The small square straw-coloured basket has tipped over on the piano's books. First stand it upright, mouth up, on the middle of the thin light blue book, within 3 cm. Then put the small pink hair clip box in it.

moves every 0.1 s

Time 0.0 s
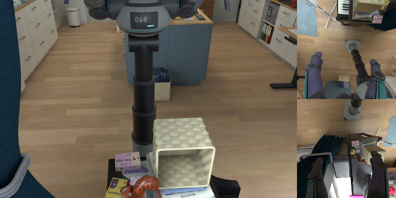C532 R455533432500600500600500506083t500450596i508549597m492549597e446517480 L547541449500600500400500494083t500550596i508451597m492451597e563509501

hold
R500501500 L500501500
R500505500e500506500 L500505500e500506500
R500511501e501512500 L500511501e500512500
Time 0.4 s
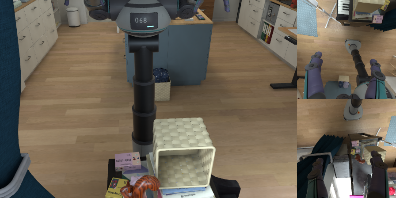C532 R456534432500600500600500506083t500450596i508549597m492549597e446517480 L547543449500600500400500494083t500550596i508451597m492451597e563510501

R500517501e501518500 L500516501e500518500
R500521501e498519501 L500521500e500520500
R500525501e493518503 L500525500e501521500
R500526501e493518503 L500526500e502521501
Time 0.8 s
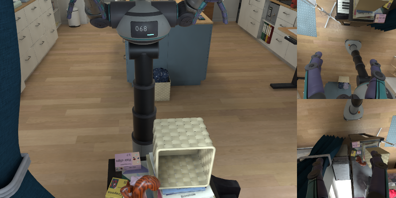C532 R456544432500600500600500506083t500450596i508549597m492549597e445525481 L547553449500600500400500494083t500550596i508451597m492451597e563518501

R500523500e497520501 L500523501e501521500
R500521500e500520500 L500521501e500521500
R500520500e500520500 L500520500e500521500
R500519501e500520500 L500519500e500520500
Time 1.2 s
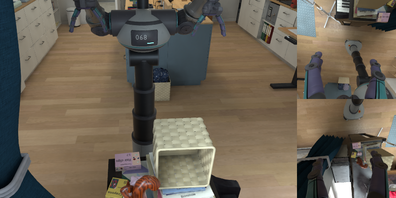C532 R456554432500600500600500506083t500450596i508549597m492549597e444534481 L548562449500600500400500494083t500550596i508451597m492451597e563527501

R499520501e499520500 L500520500e500520500
R500520500e501521500 L500520501e500520500
R500520500e500521500 L500520501e500521500
R500519500e501521500 L500519500e500521500
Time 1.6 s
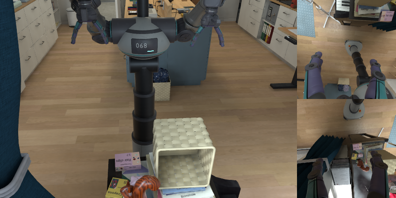C532 R455562432500600500600500506083t500450596i508549597m492549597e444542481 L548571449500600500400500494083t500550596i508451597m492451597e563536501

R500519501e500520500 L500520500e499520500
R500520501e500520500 L500520500e499520500
R500520500e501521500 L500519501e500521500
R500520500e501521500 L499520501e500521500
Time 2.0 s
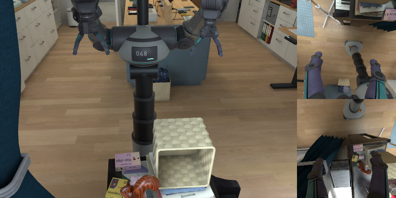C532 R456571432500600500600500506083t500450596i508549597m492549597e444551481 L547579449500600500400500494083t500550596i508451597m492451597e563545501

R500521500e499521500 L500521500e500521500
R500521501e499520500 L500521500e500521500
R500520501e500521500 L500520500e500521500
R500517500e504523498 L500517501e499521500
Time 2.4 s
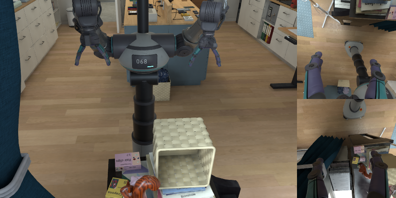C532 R455580432500600500600500506083t500450596i508549597m492549597e444560481 L547588449500600500400500494083t500550596i508451597m492451597e563554501

R500513500e509523496 L500513501e498519500
R500507500e506515498 L500507500e498511500
Re502505499
hold
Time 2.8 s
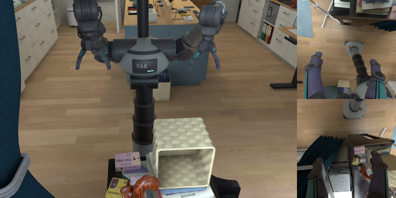C532 R455582432500600500600500506083t500450596i508549597m492549597e447567480 L547591449500600500400500494083t500550596i508451597m492451597e562559501

hold
hold
R501503498499497500500 L501502497498500500500
R503506496497492499500 L502504494496500500500
R506510492493484499500 L505507488494501500500
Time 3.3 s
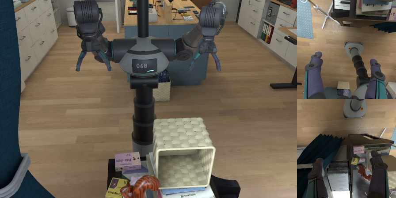C532 R456584431500600498599500511083t500450596i508549597m492549597e445566481 L548592447500600498400500494083t500550596i508451597m492451597e563559501

R509514487490477500500 L507511483491501501500
R512519482487469501500 L509515477487501501500
R515523479484463502500 L511517472484501501500
R515524478481460505500 L512518470483501501500
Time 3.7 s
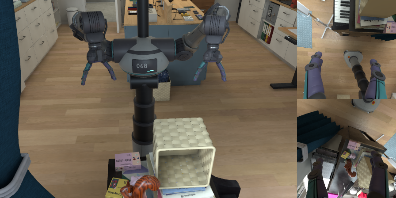C532 R461592424504598481585507552083t500450596i508549597m492549597e440565482 L552598438498598480400498496083t500550596i508451597m492451597e566561500

R514524477480459508500 L511518470482501501500
R514523477479459510500 L511518471481501501500e512512496
R513522478478460513500 L511517472481501500500e512512496
R512521479478462516500 L510516473482501500500
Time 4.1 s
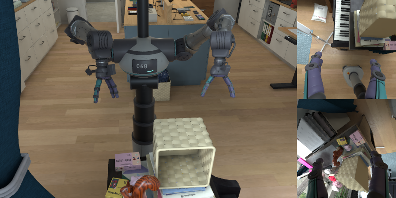C532 R467602414509589455539538584083t500450596i508549597m492549597e435568481 L556605424497589455400496498083t500550596i508451597m492451597e570566498

R511520479478463518500 L508515474482501501500
R510520479477464521500 L508515475482501501500
R509518480476466523500 L508515476481501500500
R509517481476469525500 L507514477481501500500
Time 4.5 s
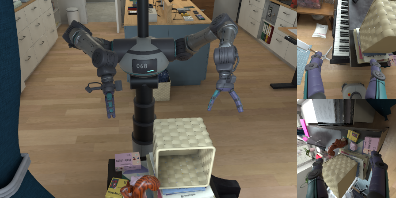C532 R472610404514574434478567571083t500450596i508549597m492549597e434572478 L560612413496574433400495501083t500550596i508451597m492451597e573570496

R508516482476471526500 L506512478482501500500
R506514484477474527500 L505512480483500500500
R505512485478478526500 L503513482484500500500
R504512485478480528500 L503512484485501501500
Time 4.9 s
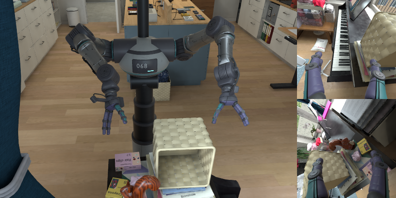C532 R475616397518555418431566529083t500450596i508549597m492549597e437574476 L562618404496555417400496502083t500550596i508451597m492451597e565570490

R504512484476480531500 L503507483483502501500
R504510485476482532500 L504505483482501500500
R503507486477486530500 L504505485483500499500e483520482
R502505489480490525500 L502505488486500500500e490518487
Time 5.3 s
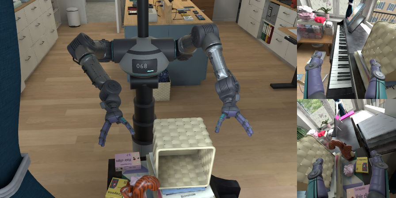C532 R476620390520534408405531491083t500450596i508549597m492549597e438582471 L564620397494533406400496505083t500550596i508451597m492451597e551575481

R501505492484493521500 L501504491489500500500e495516490
R501503494488495515500 L501503495492500500500
R501501496492497510500 L501502497495500500500
R500500498496499505500
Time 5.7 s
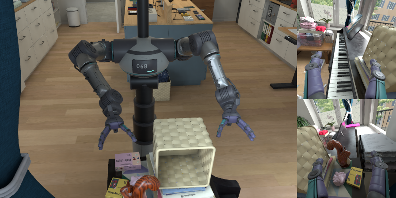C532 R477621387521521405402505479083t500450596i508549597m492549597e439587469 L564622394494522403400497506083t500550596i508451597m492451597e550580478

L500500500499500500500
hold
R499500501500500500500 L500500500
hold
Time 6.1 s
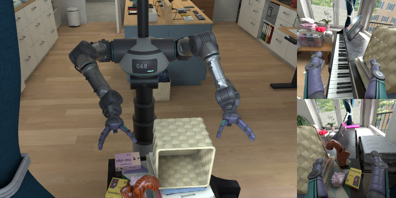C532 R477622387521521404402503479083t500450596i508549597m492549597e439588469 L564622394494521402400497506083t500550596i508451597m492451597e550580478

R500499500
R503501496 L498502496
R507504490499500500500 L495505488499501500500
R511507484497500500500 L493507480497501500500
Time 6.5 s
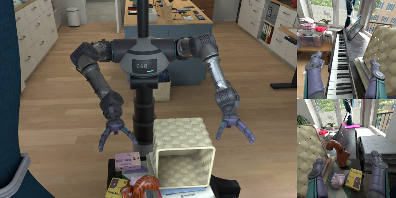C532 R478622385521520404402503479083t500450596i508549597m492549597e442590468 L563623392493520402400497507083t500550596i508451597m492451597e550583477

R514508480496500500500 L491508477497501500500
R516508481497500500500 L489508477497502500500
R516507484497500499500 L489507480496502500500
R514506488497500500500 L490506484
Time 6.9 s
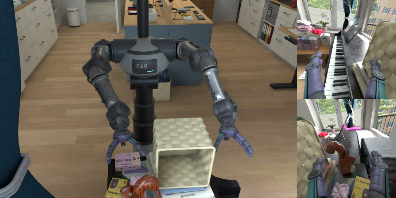C532 R484626377521515404402502479083t500450596i508549597m492549597e452601466 L559626382491515402400497509083t500550596i508451597m492451597e550596473

R512504492498500500500 L490504489498501500500
R510502497 L491502494
R509500500 L492500499
R507499502 L493499501
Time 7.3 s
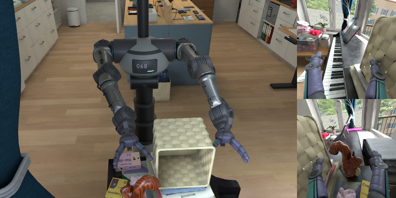C532 R489627375521514403402502479083t500450596i508549597m492549597e460608467 L555627379490514401401498510083t500550596i508451597m492451597e548601472

R505499503 L494499502
R503500502
R502500501t500496498 L497500501t500504498
Rt500495498 Lt500506498
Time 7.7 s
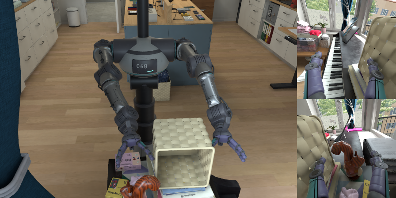C532 R490627376521514403402502479083t500454598i508549597m492549597e460608467 L553627379490514401401498510083t500545598i508451597m492451597e547600472

Rt500493497 Lt500507497
Rt500492497 Lt500509497
R501499501500499500500t500491497 L500499501t500510496
R502497503t500490496 L501498503500501500500t500511495
R505494507499498500500 L503494506499502500500t500511494
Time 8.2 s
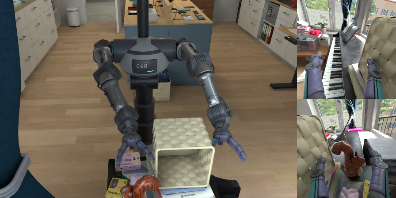C532 R490627376522514403402502478083t500454598i508549597m492549597e460606467 L554627380490514401401498510083t500545598i508451597m492451597e548599472

R507492510498497499500t500489495 L504491510498503500500t500512494
R507489513498496499500t500488494 L504488512498504500500t500512494
R507487514498496499500t500487493 L504487513498504500500t500513494
R506486514497495499500t500486493 L502486513497504500500
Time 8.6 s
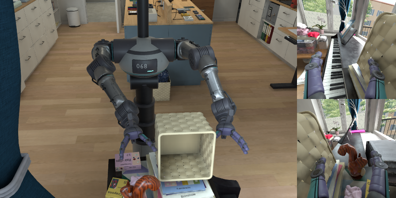C532 R493623381526511404403502474083t500454598i508549597m492549597e454599466 L556623384485511402401498515083t500547597i508451597m492451597e550591474

R505486513497495500500t500486493 L501486512497504501500t500513493
R504488511498496500500t500485492 L499488511498504501500t500514493
R503489510498497499500t500484492 L498489510498503500500
R501491509498498499500t500484491 L496491507497501500500t500515492
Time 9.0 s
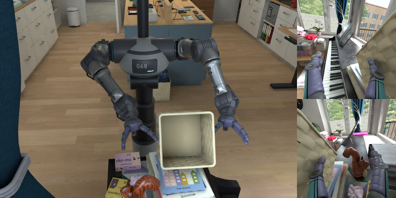C532 R493618385531507405405502469083t500454597i508549597m492549597e449593467 L557618389480508402402498520083t500547597i508451597m492451597e551585476

R500493507497499500500t500483491 L495493505497501500500t500515492
R500496504497500500500 L494496503498501500500t500516491
R499499501t500483490 L493498500498500500500
R499502499498499500500 L493501497498500500500t500517490
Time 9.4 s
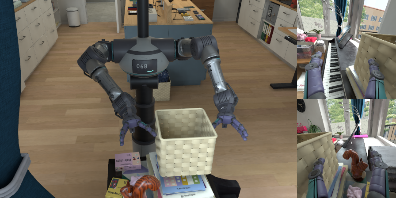C532 R492616386531504405405501469083t500453597i508549597m492549597e447592467 L556616390480504402402499520083t500547597i508451597m492451597e551583477

R499503497498499500500t500482490 L493503496498500500500
R500503497 L494503496498500500500t500518490
R502502498t500482490 L495502497
hold
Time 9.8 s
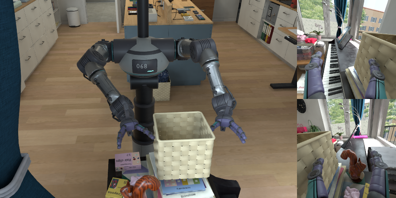C532 R490617385532502405405500468083t500451596i508549597m492549597e446595467 L555618389481502402402499519083t500548597i508451597m492451597e550586476

R504500501 Lt500518489
hold
Rt500482489 Lt500519488
Lt500520488
R503503500501500500500 L495502499501501500500
R503507499504500500500 L495507497504501500500
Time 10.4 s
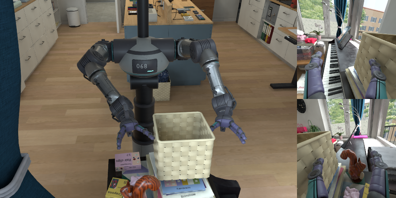C532 R490618384531503405405500469083t500451596i508549597m492549597e446595467 L555618389480503402402499520083t500549596i508451597m492451597e550586475

R503510498506499500500 L495511496506500501500t500519488
R504511498506499500500t500481488 L495511496505500501500t500519488
R503510499 L494509497504500500500
R504508500502500500500 L495507499
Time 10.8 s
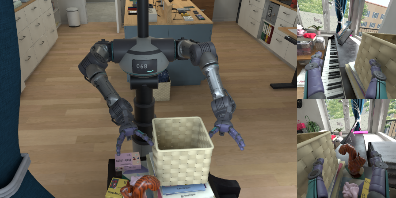C532 R490623383532509406405502468083t500451596i508549597m492549597e447597466 L554623387480510402402498519083t500549596i508451597m492451597e550589475

R504505501 L495504500
Rt500480487 L496502500
hold
hold
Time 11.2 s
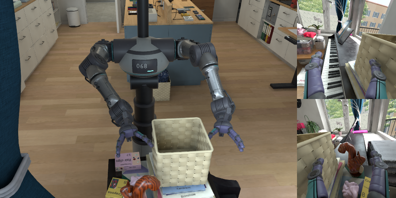C532 R489624383531510405405503469083t500451596i508549597m492549597e448598466 L554624387481510402402497519083t500549596i508451597m492451597e550589474

R504502500 L497501499
R499502497t500480487 L502501496
R494502494 L508501493t500518489
R489500494 L512501495t500515490
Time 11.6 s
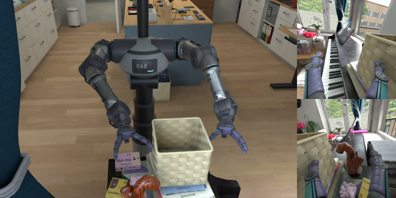C532 R487624381532510406405503468083t500441591i508549597m492549597e447599466 L557624385480510403402497520083t500559591i508451597m492451597e551592474

R487500498501501499500t500489492 L514500499t500509493
R486499504507507494500t500498499 L512498504501502500500t500501499
R486498508514514489500t500512509 L509497507502503501500t500489508e503495502
R486499513520521483500t500516511 L507495510503504501500t500486509
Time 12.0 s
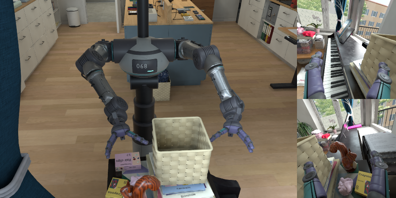C532 R481624383520520404403518483083t500438590i508549597m492549597e445594467 L561623387477512403403496523083t500560590i508451597m492451597e554592474

R486501517525525480500t500514509 L505493513504504501500t500488508
R488503519527527479500 L504491517504505501500t500493504
R490505521527527478500 L502489519504505501500
R493508522527527477500 L499488521504505501500
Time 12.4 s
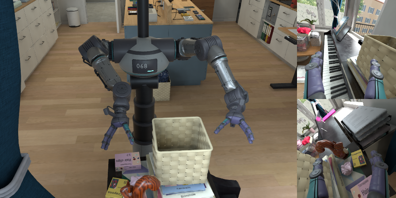C532 R476626391496553416416544532083t500449596i508549597m492549597e449583470 L562620394470517406405493529083t500551596i508451597m492451597e556584477

R495511522527527477500t500501500 L496486523504505502500t500499500
R497513521528527478500 L493484526504505502500
R498515520528527478500 L491483528504505501500
R499517518527527478500 L489481530503505501500
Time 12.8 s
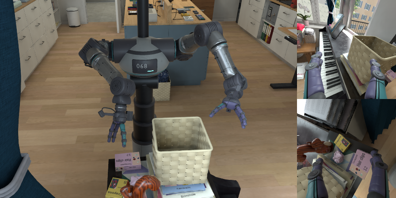C532 R475632400491584447454543577083t500450596i508549597m492549597e449585469 L559613406463522410407489535083t500550596i508451597m492451597e556572484

R499518516526527478500 L487480532503505501500
R499519512524525479500 L486480532504505501500
R499518509520521482500 L486481530504504501500
R500516505512512490500 L487484526503503501500
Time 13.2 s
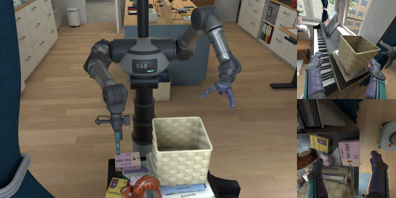C532 R475640405504597478493522597083t500450596i508549597m492549597e452595467 L553605419457526413410486540083t500550596i508451597m492451597e553560494

R500513503505504497500 L489487521502503501500
R500509501 L492491514
R500505501 L495494509
R500502500
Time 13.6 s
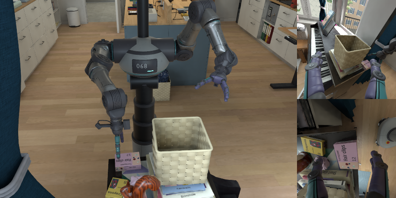C532 R475644406505598480495520598083t500450596i508549597m492549597e453598466 L550601424455526415411484542083t500550596i508451597m492451597e551555500

L499499501
R500500500
hold
R500501500
R503510500500498500500
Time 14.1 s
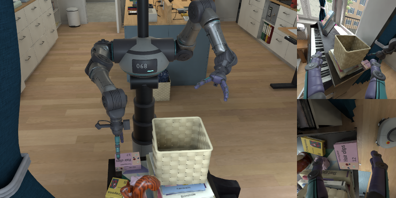C532 R475644406505598480495520598083t500450596i508549597m492549597e453599466 L550601424455526415411484542083t500550596i508451597m492451597e551555501

R506520500500496501500
R505525500499496501500
R503524500499497500500
R502517500 L500499501
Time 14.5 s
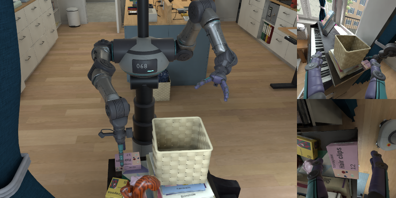C532 R477654406505598480489521597083t500450596i508549597m492549597e455604466 L550601424455526415411484542083t500550596i508451597m492451597e551555501

R501510500
hold
R500501500
hold
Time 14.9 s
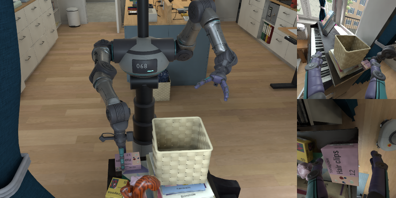C532 R477657406505598480489521597083t500450596i508549597m492549597e456606466 L550601424455526415411484542083t500550596i508451597m492451597e551555501

hold
Rt500502500i500498500m500498500
R500499500501501500500t500505500i500495500m500495500
R500499500501502500500t500505500
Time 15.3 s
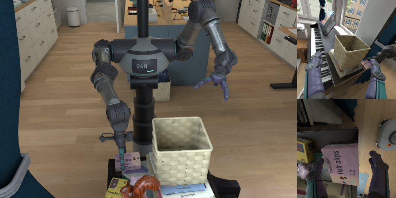C532 R477656406505598480490520597081t500453596i508546597m492546597e457607466 L550601424455526415411484542083t500550596i508451597m492451597e551555501

R501500501501503500500t500505500i500496500m500496500
R500500501501503500500t500504500i500496500m500496500
R499499501501503499500t500504500i500496500m500496500
R500499501500504499500i500496500m500496500
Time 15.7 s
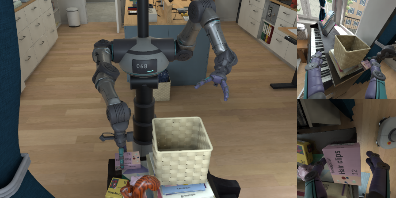C532 R477656406505598481495519598071t500458596i508541597m492541597e458608467 L550601424455526415411484542083t500550596i508451597m492451597e551555501

R500499501500504500500t500503500i500496500m500496500
R500500501501503500500i500496500m500496500
R500500501501503499500t500503500i500496500m500496500
Rt500503500i500496500m500496500
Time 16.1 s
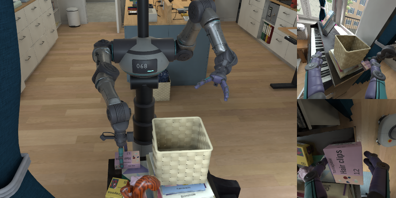C532 R477656406505598482500518598064t500461596i508536597m492536597e458608467 L550601424455526415411484542083t500550596i508451597m492451597e551555501

Rt500503500i500496500m500496500
Rt500503500i500496500m500496500
Rt500503500i500496500m500496500
Rt500498500i500496500m500501500
R500499501t500502500i500499500m500498500
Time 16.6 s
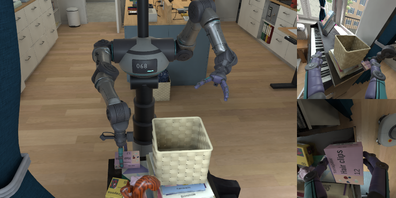C532 R477656406505598482500518598060t500462596i508533597m492534597e458607466 L550601424455526415411484542083t500550596i508451597m492451597e551555501

R500496501t500510500i500494500m500493500
R500491501t500519499i500489499m500487499
R500483502t500520499i500486499m500486499
R500477503i500484499m500484499
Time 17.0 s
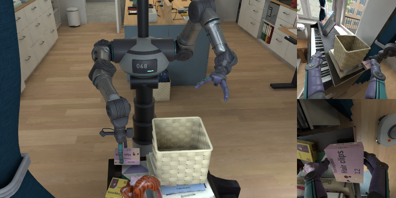C532 R477651407505598482500518598056t500466596i508532597m492533597e455604466 L550601424455526415411484542083t500550596i508451597m492451597e551555501

R500475503t500519498
R500477502m500484499
R500486502
R500495501
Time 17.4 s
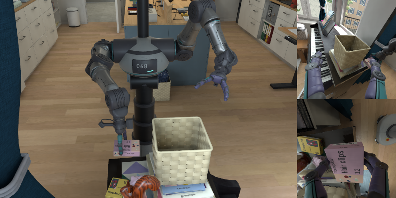C532 R477644408505598482500518598055t500466596i508532597m492533597e453598466 L550601424455526415411484542083t500550596i508451597m492451597e551555501

hold
hold
hold
Le513500505
L500500500e529501511
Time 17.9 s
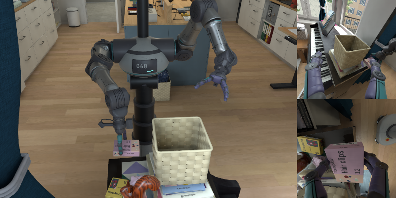C532 R477644408505598482500518598055t500466596i508532597m492533597e453598466 L550601424455526415411484542083t500550596i508451597m492451597e553555501

Le538505514
Le538509515
Le537514514
Le536517512
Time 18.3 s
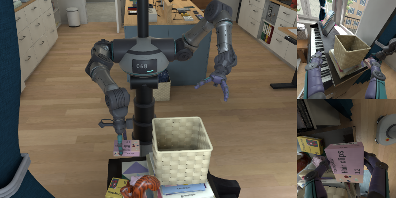C532 R477644408505598482500518598055t500466596i508532597m492533597e453598466 L550601424455526415411484542083t500550596i508451597m492451597e569559507

Le534520510
Le532523508
Le529526506
Le526528505
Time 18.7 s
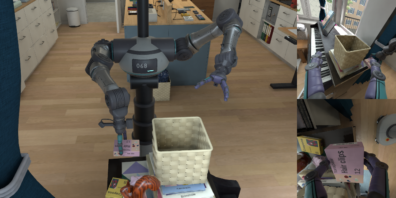C532 R477644408505598482500518598055t500466596i508532597m492533597e453598466 L550601424455527415411484542083t500550596i508451597m492451597e582569511

Le520526503
R499494502500500499500 L495498502501500501500t500496500i500504500m500504500e519527502
R499486505500500496500 L490493506503499502500t500493500i500507500m500507500e516526502
R500473509501500492500 L483486511505497504500t500490500i500510500m500510500e509515503
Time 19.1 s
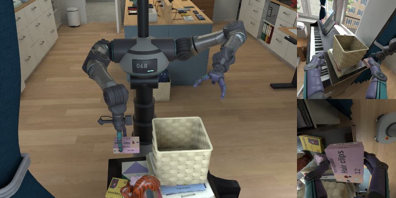C532 R477640409509598482500518598055t500466596i508532597m492533597e450595467 L547600426456528415410481540078t500545596i508456597m492456597e591580512

R502459513501500487500 L472480518508496507500t500489500i500510500m500510500e501501502
R505451515501500483500 L465476520510495509500t500490500i500510500m500510500e495491499
R509450516501500481500 L464476519511495510500t500493500i500504500m500504500
R514453514501500480500 L466480516512494510500i500504500m500504500
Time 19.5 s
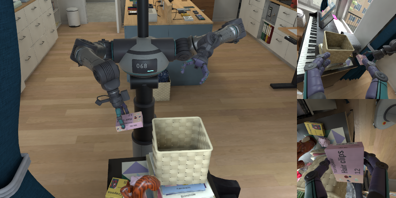C532 R480620415533593483505516599055t500466596i508532597m492533597e440585470 L533590434458535416412464530058t500534596i508465597m492465597e589577512

R518458512501500479500 L468483512512494510500t500502501i500503500m500503500e485482492
R518467509501500482500 L470488508511496509500t500490501i500512500m500512500e491501480
R516477506501500486500 L478493504509497507500t500502500i500501500m500501500e499524469
R514484504501500489500 L486496502506497505500t500499499e500537464
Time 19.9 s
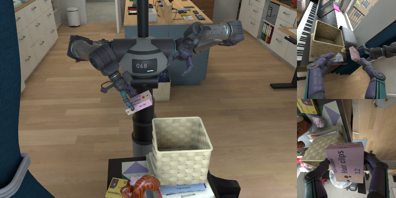C532 R488607418554583484509513599055t500466596i508532597m492533597e436582472 L522586437459543420415451518049t500531597i508471597m492471597e585578503

R513487503501499490500 L490495502505496506500e494541463
R515487504501499488500 L489495501506496507500e484546459
R519487504501500485500 L489497497508495508500e472550456
R521489503501500484500 L491500495510495509500e465542462
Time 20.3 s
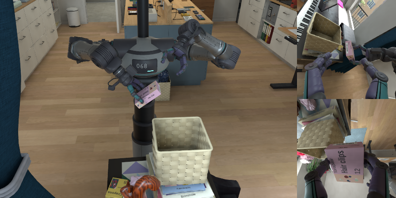C532 R496602420569571486510510599055t500466596i508532597m492533597e436583472 L518585436459547422420441507054t500533596i508468597m492468597e578597486

R519493502501500485500 L492502494510495509500e468532473
R516496502501500488500 L494502494507496507500e475520482
R511498502500500492500e499504499 L496502496505497505500e484512491
R506499501500500495500e499503499 L498502498e491506495
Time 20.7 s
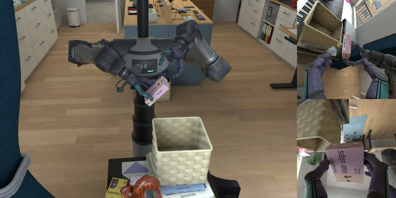C532 R502600421579560486511507599055t500466596i508532597m492533597e436585471 L515586434458551425425433496054t500533596i508468597m492468597e567606478

Re499502499 L499500499501499501500
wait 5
L500499501
hold
hold
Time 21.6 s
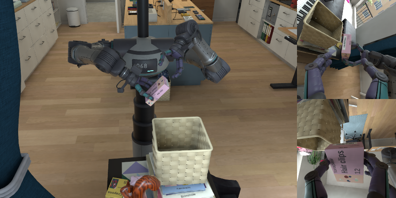C532 R502600421580559487511507599055t500466596i508532597m492533597e436586470 L515586434459551425426433495054t500533596i508468597m492468597e566607477

L496504494499500499500t500499500i500501500m500501500
L492510487498500498500t500496500i500504500m500504500e498501499
L491512484t500495500e498501499
L493510485499499499500i500504500m500504500
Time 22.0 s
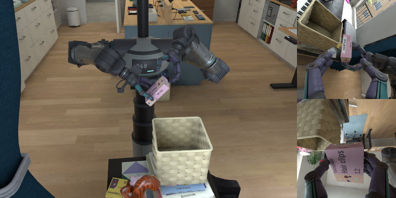C532 R502600421580559487511507599055t500466596i508532597m492533597e436586470 L513589430460551424425435496049t500530596i508470597m492470597e566607477

L494507490i500505500m500505500
L496504494
Lt500498500i500505500m500505500
L500501499t500497500i500505500m500505500
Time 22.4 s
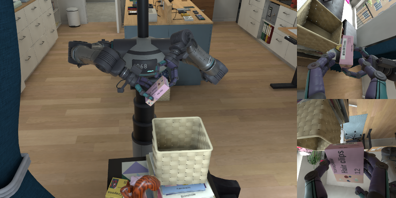C532 R502600421580559487511507599055t500466596i508532597m492533597e436586470 L511592426461551423424435496042t500528596i508475597m492475597e564608476

Lt500496500i500505500m500505500
Lt500495500i500505500m500505500
L500499501t500495500i500505500m500505500
Lt500495500i500506500m500506500
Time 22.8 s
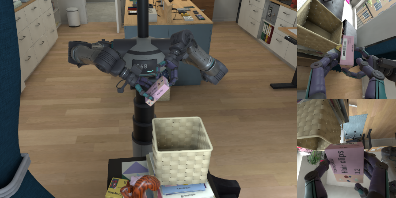C532 R502600421580559487511507599055t500466596i508532597m492533597e436586470 L511592426460551423424435496032t500523596i508480597m492480597e564608476

Lt500495500i500506500m500506500
Lt500495500i500506500m500506500
Lt500494500i500506500m500506500
Lt500494500i500506500m500506500
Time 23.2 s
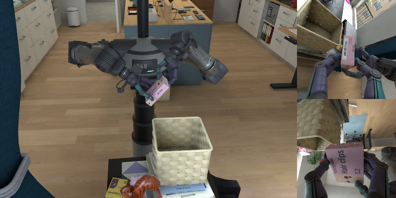C532 R502600421580559487511507599055t500466596i508532597m492533597e436586470 L511592426461551423424435496020t500518596i508486597m492486597e564608476

Lt500499499i500502499m500502499
Lt500493497i500506497m500506497
Rt500514499i500488499m500488499 Lt500486494i500510495m500511495
Rt500505500i500496500m500496500 Lt500482493i500513495m500514495
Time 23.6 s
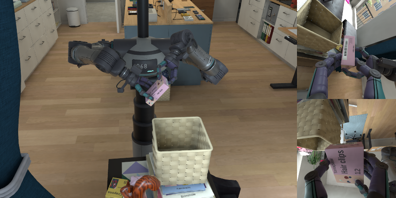C532 R502600421580559487511507599055t500466596i508532597m492533597e436586470 L511592426461551423424435496018t500517596i508488596m492487597e564608476

Rt500499500i500501500m500501500 Lm500513495
hold
Rt500499500i500501500
Rm500501500
Rt500497500i500503500m500503500
Rt500493500i500506500m500507500
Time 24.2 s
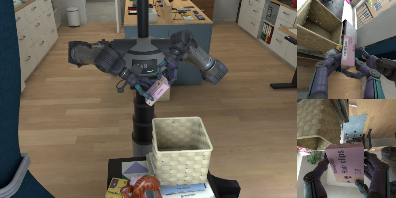C532 R502600421580559487511507599061t500463596i508535597m492536597e436586470 L511592426461551423424435496017t500516596i508488597m492488597e564608476

Rt500491500i500509500m500509500
Rt500492500i500509500m500508500
Rm500505500
hold
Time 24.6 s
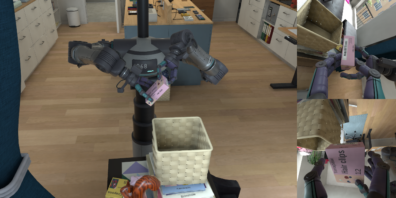C532 R502600421580559487511507599080t500454596i508545597m492545597e436586470 L511592426460551423424435496017t500516596i508488597m492488597e564608476

hold
hold
hold
R496497501500500501500
R490493503500500503500
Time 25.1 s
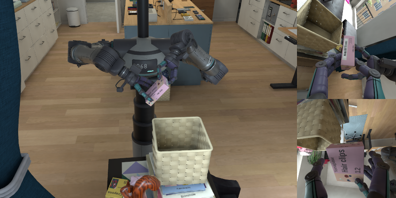C532 R501599421579560487511507599081t500453596i508546597m492546597e435585471 L511592426460551423424435496017t500516596i508488597m492488597e564608476

R481489504500500504500 L503498500500501498500
R474488505499500505500 L507495499500501495500
R469488506499500506500 L513492494501502490500
R466490507500500506500 L519490488502503484500e504476503
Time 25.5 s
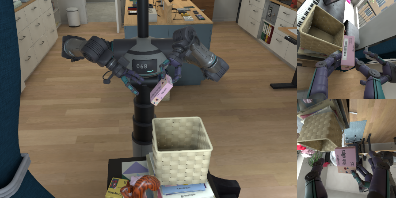C532 R489594423574566486511509599081t500453596i508546597m492546597e430582474 L515590424464556425417444498017t500516596i508488597m492488597e565605477

R463492507500500505500 L521491479503503480500e499470502
R461494507500500505500 L521492471503503478500e491468500
R461496507500500506500 L517495464502504477500
R463498507500500505500 L514498461502504477500
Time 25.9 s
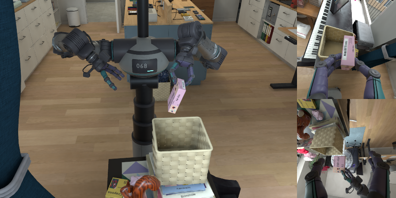C532 R473592426569571486510510599081t500453596i508546597m492546597e421580478 L523587411481567429404473501017t500516596i508488597m492488597e561592477

R468498507499500504500 L510501464503504478500
R474500505500500503500 L506503470502503481500
R482500504500500502500 L503503479501502487500
R489500502500500501500 L502503488501501492500
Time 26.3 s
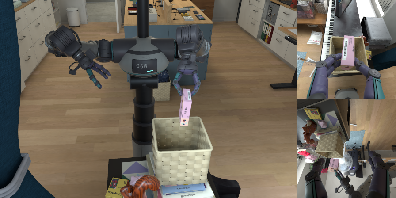C532 R463592428566574485510511599081t500453596i508546597m492546597e415581482 L526588400494573432400497504017t500516596i508488597m492488597e545584475

hold
R499500501
L500500500499500500500
L500500500
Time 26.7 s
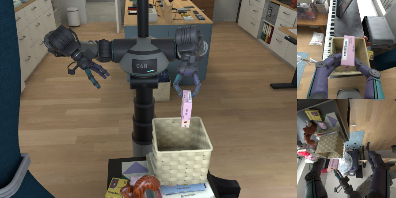C532 R462592428566574485510511599081t500453596i508546597m492546597e414581482 L526589399496572431400499505017t500516596i508488597m492488597e543584475

hold
L500500500
L500505498502500500500
L500511495503500500500
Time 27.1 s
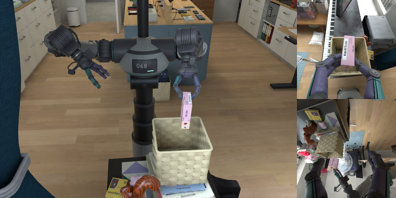C532 R462592428566574485510511599081t500453596i508546597m492546597e414581482 L526590398496574433400499505017t500516596i508488597m492488597e542584475

L501521494503500500500
L501529494504500499500
L501534495506500499500
L499536497506500499500
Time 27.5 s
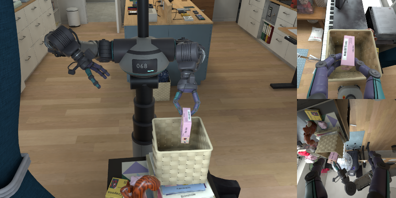C532 R462592428566574486510511599081t500453596i508546597m492546597e414581482 L526603396497578438400499505017t500516596i508488597m492488597e539588474

L499536499507499499500
L500534501507499500500
L500528502506500500500
L500522502505500500500
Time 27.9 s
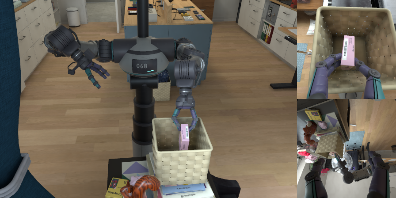C532 R462592428566574486510511599081t500453596i508546597m492546597e414581482 L526617396497584445400500504017t500516596i508488597m492488597e540594472

L500516501
L500509501502500499500
L501504501
hold
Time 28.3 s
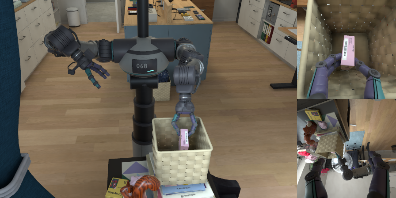C532 R462592428566574485510511599081t500453596i508546597m492546597e414581482 L526621397498585448400500504017t500516596i508488597m492488597e539596472

L500500500
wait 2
Lt500488495i500510496m500510496
Lt500496499i500503499m500503499
Lt500501500i500499500m500499500
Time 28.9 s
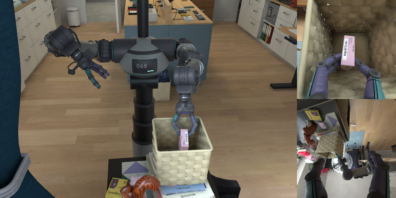C532 R462592428566574485510511599081t500453596i508546597m492546597e414581482 L526621396498585448400500504017t500516596i508488597m492487597e539596472

hold
Li500499500m500499500
Lt500501500i500499500m500499500
Lt500503500i500497500m500497500
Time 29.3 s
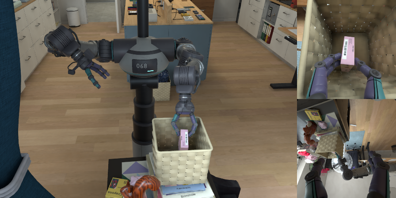C532 R462592428566574486510511599081t500453596i508546597m492546597e414581482 L526621396498585448400500504021t500518596i508486597m492485597e539596472

Lt500507500i500492500m500492500
Lt500509500i500489500m500489500
Lt500509500i500489500m500490500
Lt500505500m500493500
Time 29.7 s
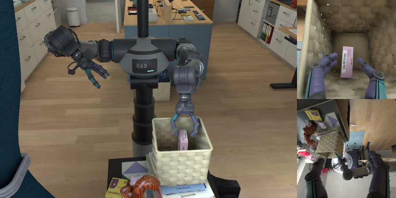C532 R462592428566574485510511599081t500453596i508546597m492546597e414581482 L526621396498585448400500504038t500526596i508477597m492476597e539596472

hold
L500498501
L500491502499500500500
L500482503498500501500
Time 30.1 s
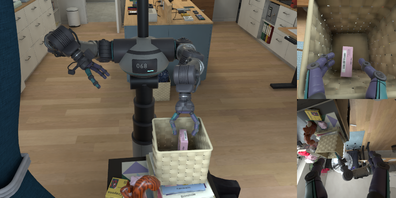C532 R462592428566574486510511599081t500453596i508546597m492546597e414581482 L526619397498585447400500504044t500528596i508473597m492473597e540595472

L501469508e505490501
L502457513500500500500
L505454518
L507456522501500500500
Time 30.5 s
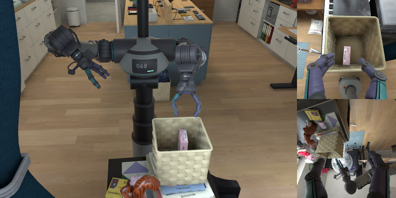C532 R462592428566574486510511599081t500453596i508546597m492546597e414581482 L527603402498584446400500504044t500528596i508473597m492473597e543589474

L509464524
L510471523501500500500
L509482518
L507490512
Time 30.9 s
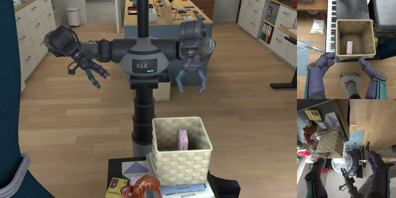C532 R462592428566574485510511599081t500453596i508546597m492546597e414581482 L531591411498585447400500504044t500528596i508473597m492473597e551584476

L504496506
hold
hold
hold
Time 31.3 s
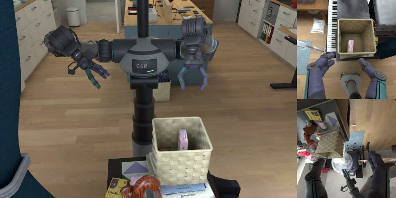C532 R462592428566574486510511599081t500453596i508546597m492546597e414581482 L532590412498585447400500504044t500528596i508473597m492473597e552584477

hold
hold
hold
hold
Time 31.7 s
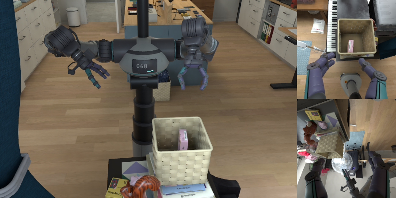C532 R462592428566574485510511599081t500453596i508546597m492546597e414581482 L532590412498585447400500504044t500528596i508473597m492473597e552584477

hold
hold
hold
hold
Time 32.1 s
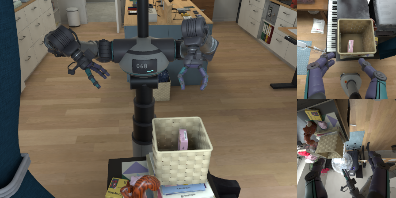C532 R462592428566574485510511599081t500453596i508546597m492546597e414581482 L532590412498585447400500504044t500528596i508473597m492473597e552584477

done
